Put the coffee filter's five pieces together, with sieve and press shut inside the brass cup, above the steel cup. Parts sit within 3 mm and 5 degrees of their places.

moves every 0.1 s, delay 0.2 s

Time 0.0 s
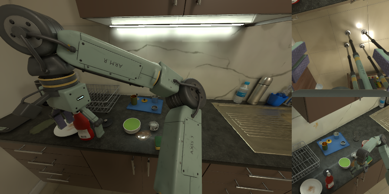C530 R451561302500600500595500468120e530541318

hold
B503502502
B511509506
B522517512
B532526518
B539532523
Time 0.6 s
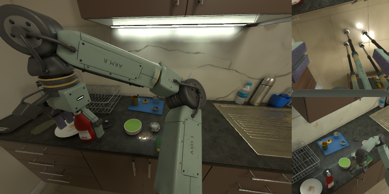C530 R451561302500600500595500468120e529541318

B544537527
B547539528
B547539528
B544536526
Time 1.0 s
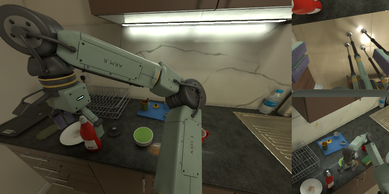C530 R451561302500600500595500468120e530541318

B538531522
B531525518
B522518513
B511509507
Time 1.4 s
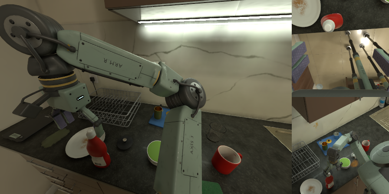C530 R451561302500600500595500468120e530541317

hold
hold
hold
hold
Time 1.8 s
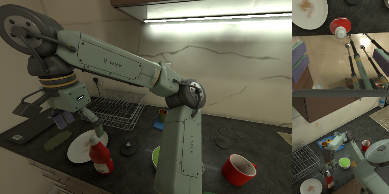C530 R451561302500600500595500468120e529541318

hold
hold
R507501507
R515503516500501500500
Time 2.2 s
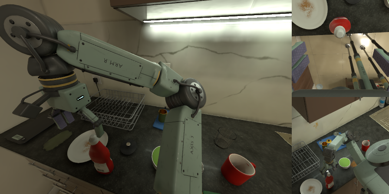C530 R451561302500600500595500468120e530541318

R525505526500502500500e525511497
R531506533500502500500e533508490
R534506535500502500500e535506486
R535506537500502500500e534505484
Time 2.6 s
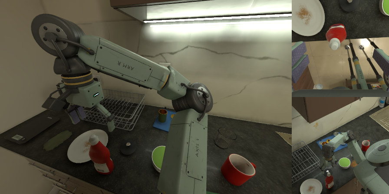C530 R460563312500600500594500467120e539545316

R534506537500502500500e529504484
R535507538501503499460e526504484
R536507537501503499460e523504485
R536506538501502500460e520504487
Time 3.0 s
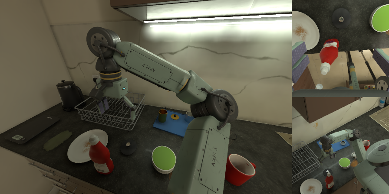C530 R475566328500600499593500463120e553547309

R535506538501502500460e516504489
R534507537e514498486
R535507537501502499500e512494485
R535506536501503499500e508499492
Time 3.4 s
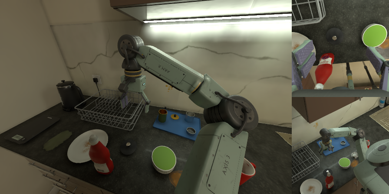C530 R490569344500600499592500461091e560549304

R534507537501503500500e505498494
R535508538500502500500e503495493
R535509537501502500500e501499498
R533511537501502500500
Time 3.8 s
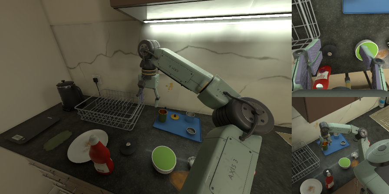C530 R506572360500600499590500457076e563547300

R532516536501502499500
R531521535501502499500
R527527531501502500500
R524533528501502500500
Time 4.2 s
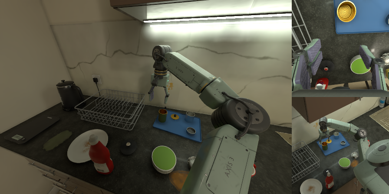C530 R520578375500600499589500455075e563551303

R519539522
R512541515
R506535508
R502524504e505505497
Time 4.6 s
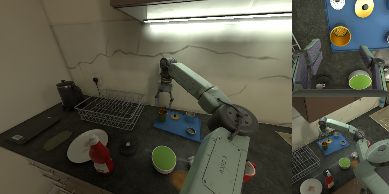C530 R529594384500600499588500453075e564560306

R500512501
hold
R499500500
hold
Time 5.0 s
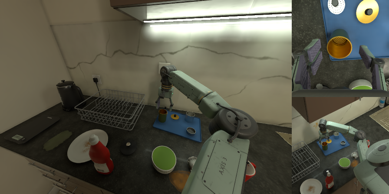C530 R530601385500600500588500453076e566561305

R499500499
R497503497500501500500
R496506495
R497513496
R499518498
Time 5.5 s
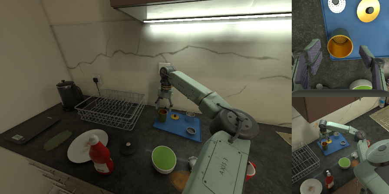C530 R529602384500600500588500452076e566562305

R500519500
R500515500
R500508500
hold
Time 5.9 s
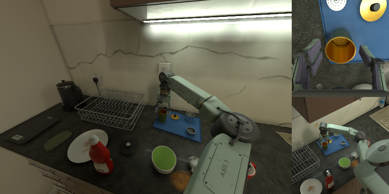C530 R528609384500600500588500452076e568565304

hold
R500500500500500500476
hold
hold
hold
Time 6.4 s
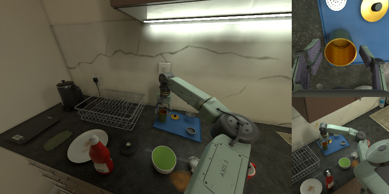C530 R528610384500600500588500452073e568566304

hold
hold
R500498500
R501490500
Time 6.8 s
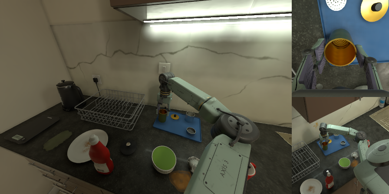C530 R528610384500600500588500452057e568566304

R505480500
R517472500
R530470501
R540475501
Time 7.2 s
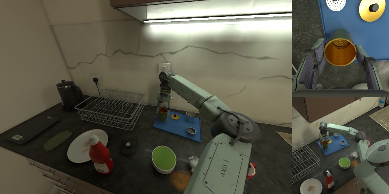C530 R530604384500600500588500452056e568562303

R545481502
R548485501
R550487501
R549489501
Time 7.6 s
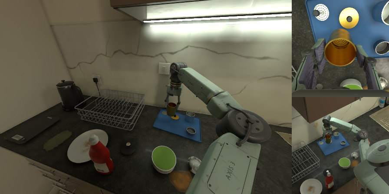C530 R548594384499600500588501452056e569559300

R546492502
R536494501
R525496501
R512498500
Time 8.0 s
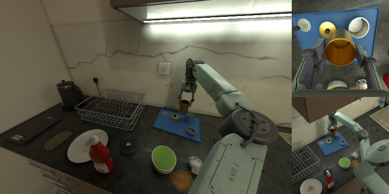C530 R568590385499600500588501452056e570558299

hold
hold
hold
R507503499
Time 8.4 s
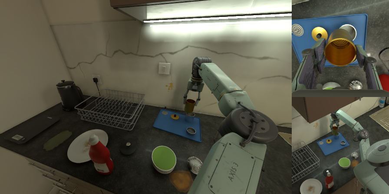C530 R573589385500600500588500452056e569557299

R513506497
R512509497
R507510498
R503510499
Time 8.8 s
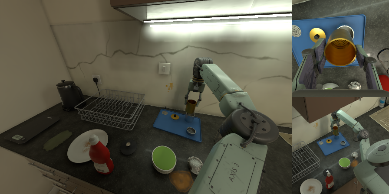C530 R576591384500600500588500452056e571558298

R501509500
R500509500
R500508500
R500505500
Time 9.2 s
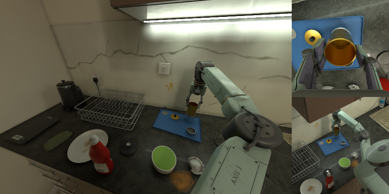C530 R577595384500600500588500452056e572561297

hold
hold
R500500500500500500515
hold
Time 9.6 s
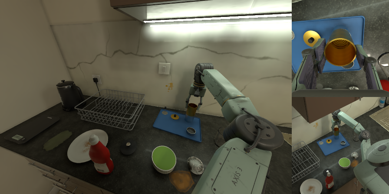C530 R577597384500600500588500452056e573561297

hold
hold
hold
hold
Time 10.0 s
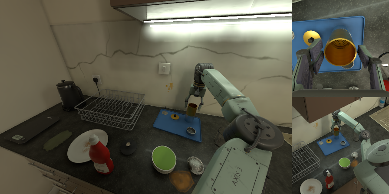C530 R577597384500600500588500452072e573561297

R500494500
R500485500
R499478497
R498478491
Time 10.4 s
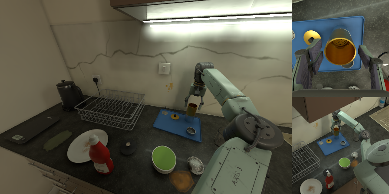C530 R577594384500600500588500452072e572560298

R496484479
R493492464
R490501455500500500460
R490509453500500500460
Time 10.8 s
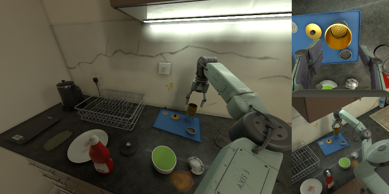C530 R575587375500600500588500452072e576556289

R491520458499500500460e521504457
R493534468499500501460e515503465
R495545479499500501460e512510476
R498549490499500501460
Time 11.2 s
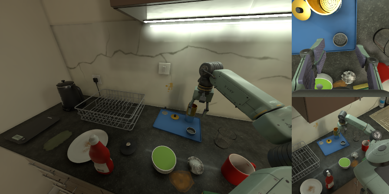C530 R572596358501600501588499452052e586558271

R499544497499500501460
R500534499500500501465
R500519500
hold
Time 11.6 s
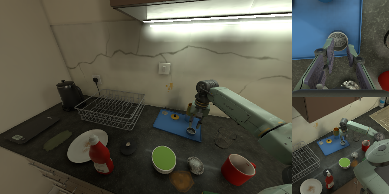C530 R571614355500600500588500452016e589566267

R500501500
hold
hold
hold
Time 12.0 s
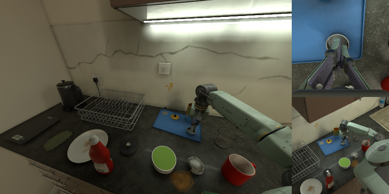C530 R571616355500600500588500452000e589567267

R499505500
R499510499
R500513499
R501511500
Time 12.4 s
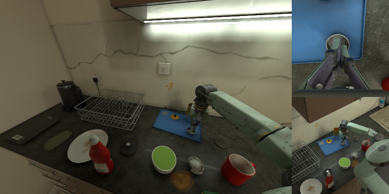C530 R571618355500600500588500452000e590568267

R500507500
R500503500500500500512
hold
hold
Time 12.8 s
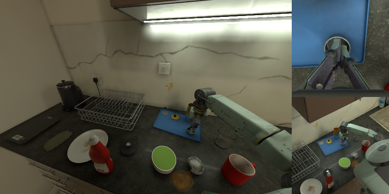C530 R571621355500600500588500452000e590569267

hold
R500498500
R500488500
R500476500
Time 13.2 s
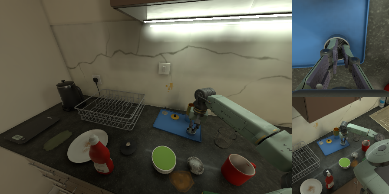C530 R571621355500600500588500452011e590569267

R500461500
R500451501
R502448506
R505448513
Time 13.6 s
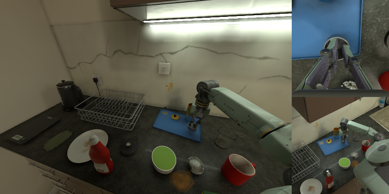C530 R571606355500600500588500452011e588562268

R509456524
R514465535
R518476543
R518487545
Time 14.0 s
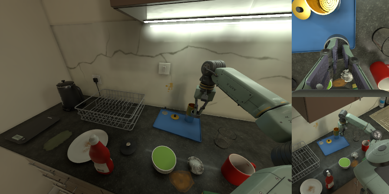C530 R575586365500600500588501452011e581553279

R515495537
R511500527
R507501515
hold
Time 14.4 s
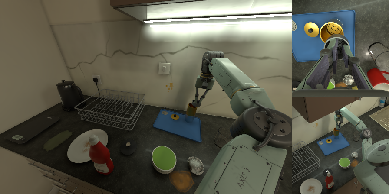C530 R581582380499600500588501452011e569552296

hold
hold
hold
R495505503
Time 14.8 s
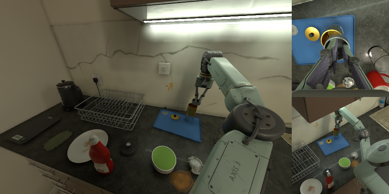C530 R582582381500600500588500452011e568552298

R490509506
R491511505
R496510502
R500510500
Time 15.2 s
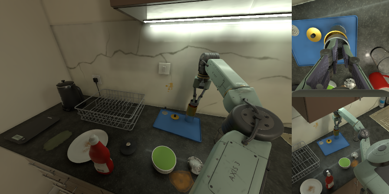C530 R579585383500600500588500452011e569554298

R500510500
R500513500
R500516500
R500518500499500499500
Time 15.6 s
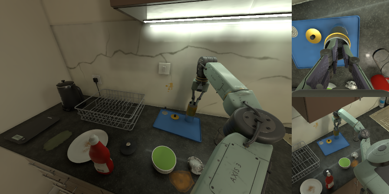C530 R579590383500600500588500452011e571556297

R500519500498500498500
R499519500498500497500
R499516500
R500509500
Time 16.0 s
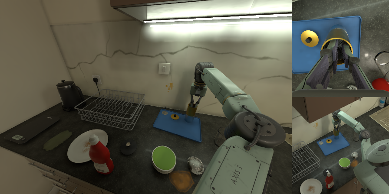C530 R579598383503600498588497452011e572559297

R500503500500500499500
hold
hold
R500500500500500501494
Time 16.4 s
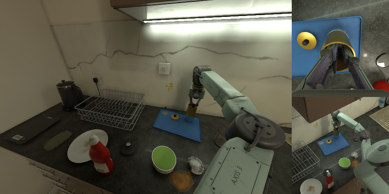C530 R578601383504600498588495452011e573560297

R500500500500500501494
R500500500500500500494
R500499500500500500494
R500498500
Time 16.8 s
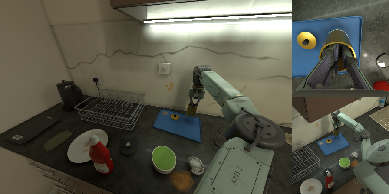C530 R578601383504600498588496452001e573560297

R500490500
R500479500
R499471501
R495469503
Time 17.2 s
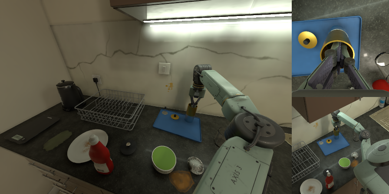C530 R578596383504600498588496452000e571558297

R484477508
R472485514500500500534
R462494520500500501500
R456499523501500501500
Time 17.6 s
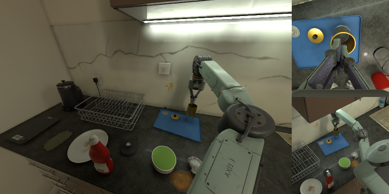C530 R572586387503600498588496452000e565553302

R454504524501500501500
R453508524501500501500
R457515522501500501500
R459522521
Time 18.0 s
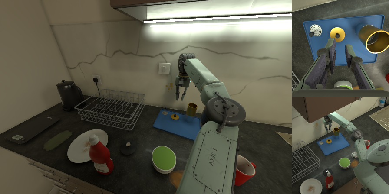C530 R553587397502600499588498452028e555554311

R467531517501500501500
R476537513
R488534507
R495526502
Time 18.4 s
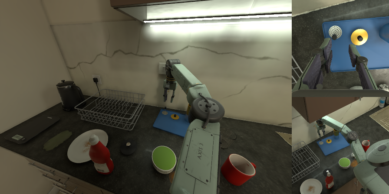C530 R538599404501600500588499452034e550560317

R500513499
hold
R500500500
hold
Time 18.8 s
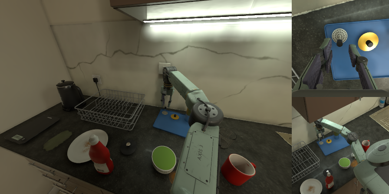C530 R537606404501600500588499452034e552563317

R500501500
R500505501
R500510501
R500512501
R500510501500500501500
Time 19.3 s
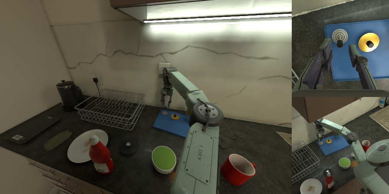C530 R537609405501600500588499452034e552565317

R500506501
hold
hold
R500500500500500500474
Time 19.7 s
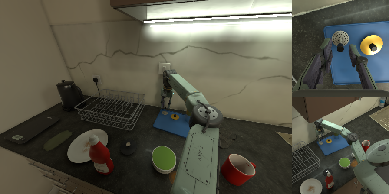C530 R537612405500600500588500452034e553566317

hold
hold
hold
hold
hold
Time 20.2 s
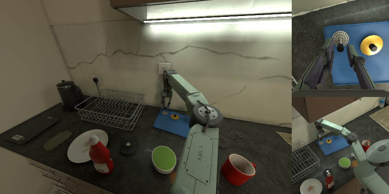C530 R537612405500600500588500452019e553566317

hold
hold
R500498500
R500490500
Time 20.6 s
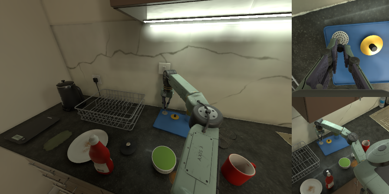C530 R537612405500600500588500452011e553566317

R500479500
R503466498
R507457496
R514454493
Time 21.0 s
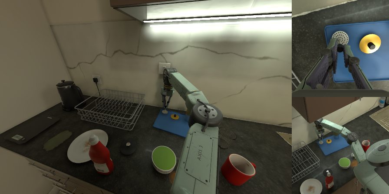C530 R537606405500600500588500452012e551562317

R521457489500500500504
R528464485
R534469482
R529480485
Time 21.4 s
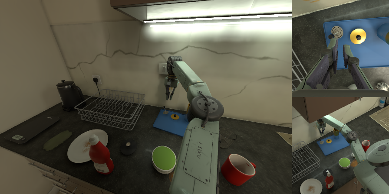C530 R544587401499600500588501452006e550554315

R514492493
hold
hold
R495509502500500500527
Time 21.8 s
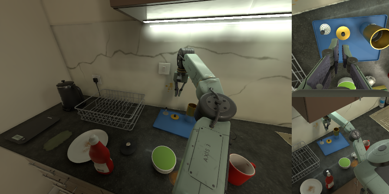C530 R554580396499600500588501452006e552551312

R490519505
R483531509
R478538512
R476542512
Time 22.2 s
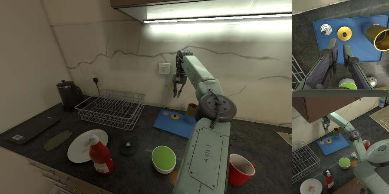C530 R551585398499600500588501452018e553555313

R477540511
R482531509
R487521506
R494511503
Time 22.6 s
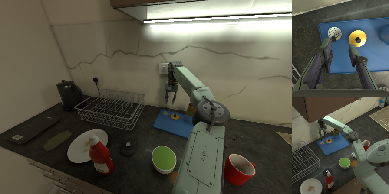C530 R541602403500600500588500452033e553562316

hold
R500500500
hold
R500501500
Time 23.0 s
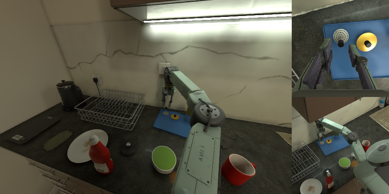C530 R538606404499600500588501452033e553564317

R501505500
R501510500
R500512500
R500511500
hold
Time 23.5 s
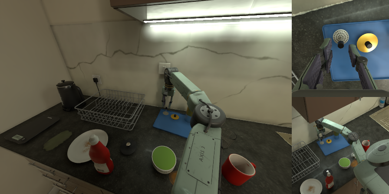C530 R539609404499600500588501452033e554565316

R500502501
hold
R499500500500500500475
hold
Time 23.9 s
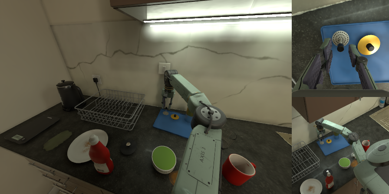C530 R539611404499600500588501452033e554566316

hold
hold
hold
hold
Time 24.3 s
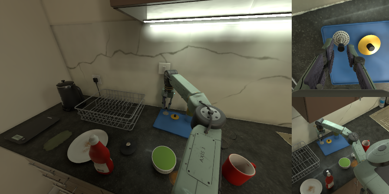C530 R538611404499600500588501452018e554566316

hold
hold
R500495500
R500485500
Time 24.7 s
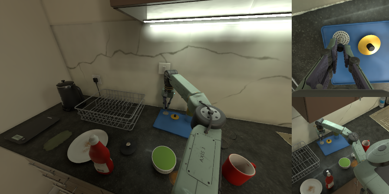C530 R538611404499600500588501452012e554566316

R501472499
R503460498
R508454496
R513453493
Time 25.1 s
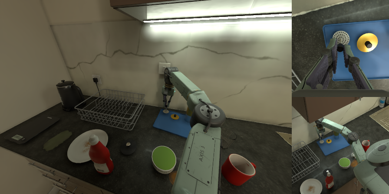C530 R539603404499600500588501452012e551561316

R521456489
R528463485
R535471482
R540478480
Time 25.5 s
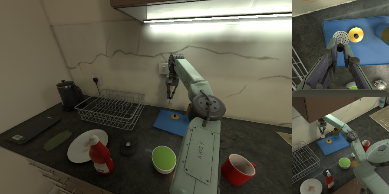C530 R546584400499600500588501452012e549552314

R541485479
R543491478
R537496481
R527499486
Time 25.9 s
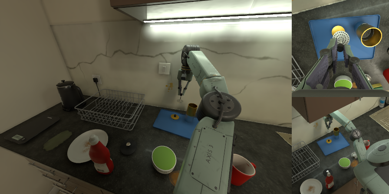C530 R563575391499600500588501452012e556549307

R515500492
R506500497
hold
hold
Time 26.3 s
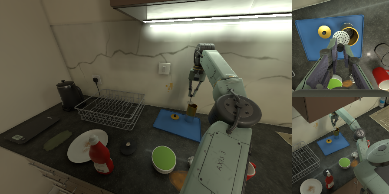C530 R573574386499600500588501452012e560549304

hold
R506503496
R511508493
R511514494
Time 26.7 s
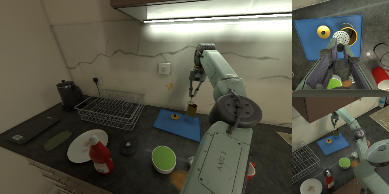C530 R574575386500600500588500452012e561549303

R505519497
R501523499
R500523500
R500521499
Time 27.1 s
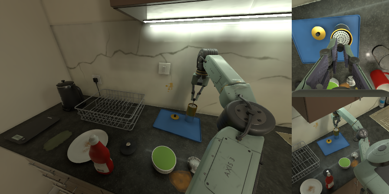C530 R577582384500600500588500452012e567552300

R500516500
R500513500
R500510500
R500506500
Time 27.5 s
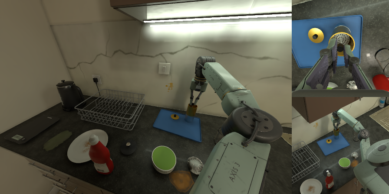C530 R577590384499600500588501452012e570556298

hold
hold
R500500500500500500510
hold
hold
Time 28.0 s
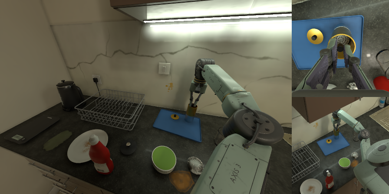C530 R577591384499600500588501452012e571557298

hold
R499499500500500500512
R495494502
R488489504
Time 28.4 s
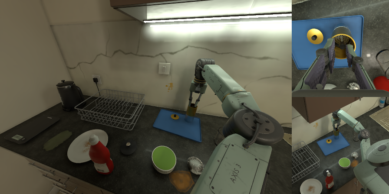C530 R577591384499600500588501452023e571557298

R475490508
R464496512
R460505513
R463514512
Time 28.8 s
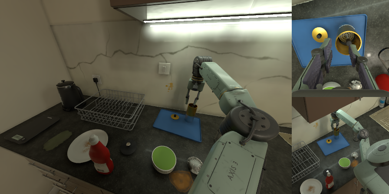C530 R569588386499600500588501452034e567555301

R473528509
R482539506
R490545503
R496543501
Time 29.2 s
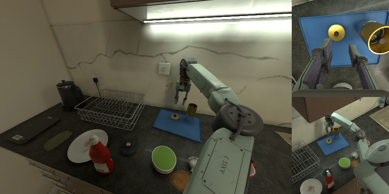C530 R555596391500600500588500452034e566560304

R500533500
R500522500
R499511500
hold
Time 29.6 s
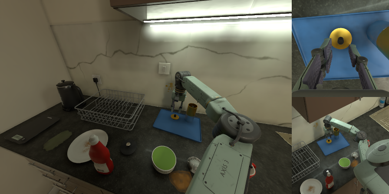C530 R554613391500600500588500452034e569567303

hold
hold
hold
R501506500
R501513500
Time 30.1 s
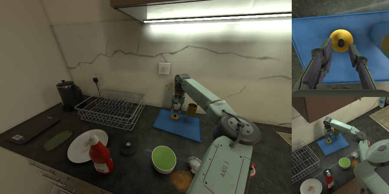C530 R553614391499600500588501452034e570567303

R500516500
R499514500
R500508500
R500503500
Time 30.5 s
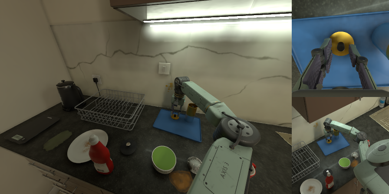C530 R553620391499600500588501452034e570570303

hold
R500500500500500500475
hold
hold
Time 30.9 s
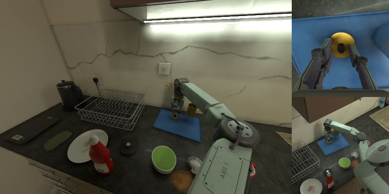C530 R553621391499600500588501452033e571570303

hold
hold
hold
R500498500
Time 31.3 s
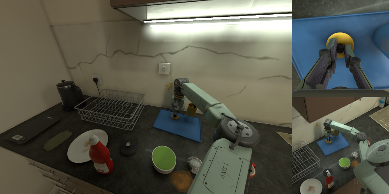C530 R553621391499600500588501452014e571570303

R500489500
R500478500
R500464500
R500455499
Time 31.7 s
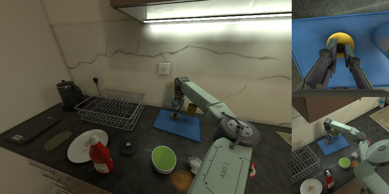C530 R553616391499600500588501452013e570568303

R500449500
R502449499
R510452497
R520460493
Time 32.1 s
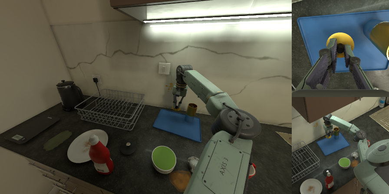C530 R554595391499600500588501452013e565558305

R531472489
R538485487
R534494489
R524499492
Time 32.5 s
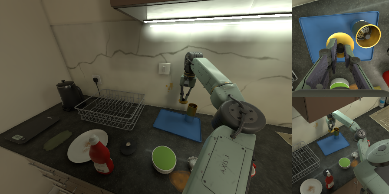C530 R566583387499600500588501452013e565552302

R511501496
hold
R500500500
hold
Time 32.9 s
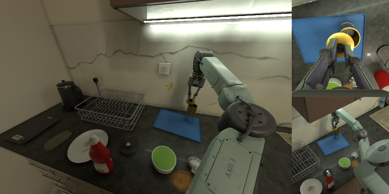C530 R572582385499600500588501452013e566552300

R501500500
R507502498
R512505497
R512508497
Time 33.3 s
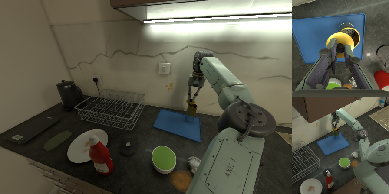C530 R573583385500600500588500452013e567553300

R508510498
R504510499
R502509500
R500508500
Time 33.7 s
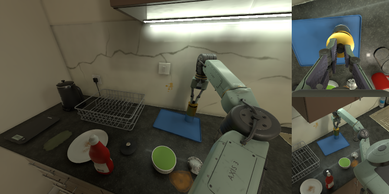C530 R577586384499600500588501452013e569555298

R500507500
R500504500
hold
hold
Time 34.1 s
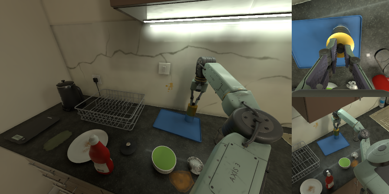C530 R577589384499600500588501452013e570556298

R500501500500500500514
hold
hold
hold
hold
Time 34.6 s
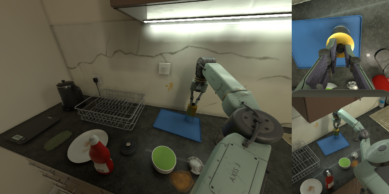C530 R577590384499600500588501452021e570556298

hold
R500495500
R500487500
R498478498
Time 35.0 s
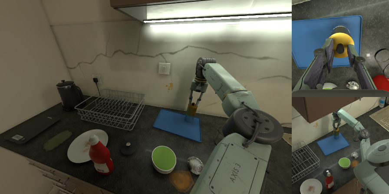C530 R577589384499600500588501452028e570556298

R496472493
R493473485500500499532
R489478476
R488486474
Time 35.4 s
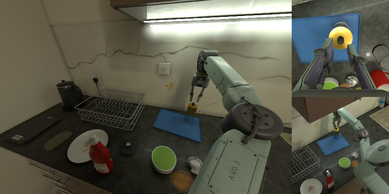C530 R576578380500600500588500452028e568550297

R490492478
R494497487
R497499495
R499500499
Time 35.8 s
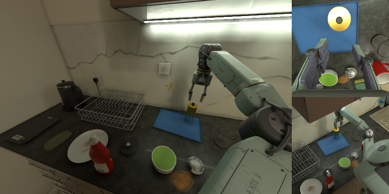C530 R571574372501600501588500453057e573548288

hold
hold
hold
hold
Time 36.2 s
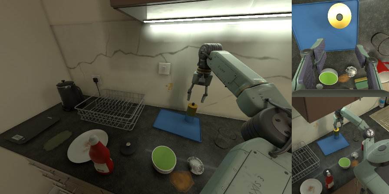C530 R571574371500600500588500452060e573548288

hold
hold
hold
hold
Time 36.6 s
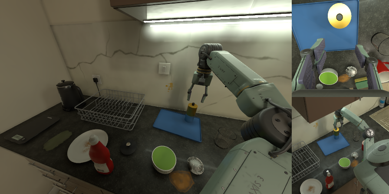C530 R571574371500600500588500452060e573548288

done
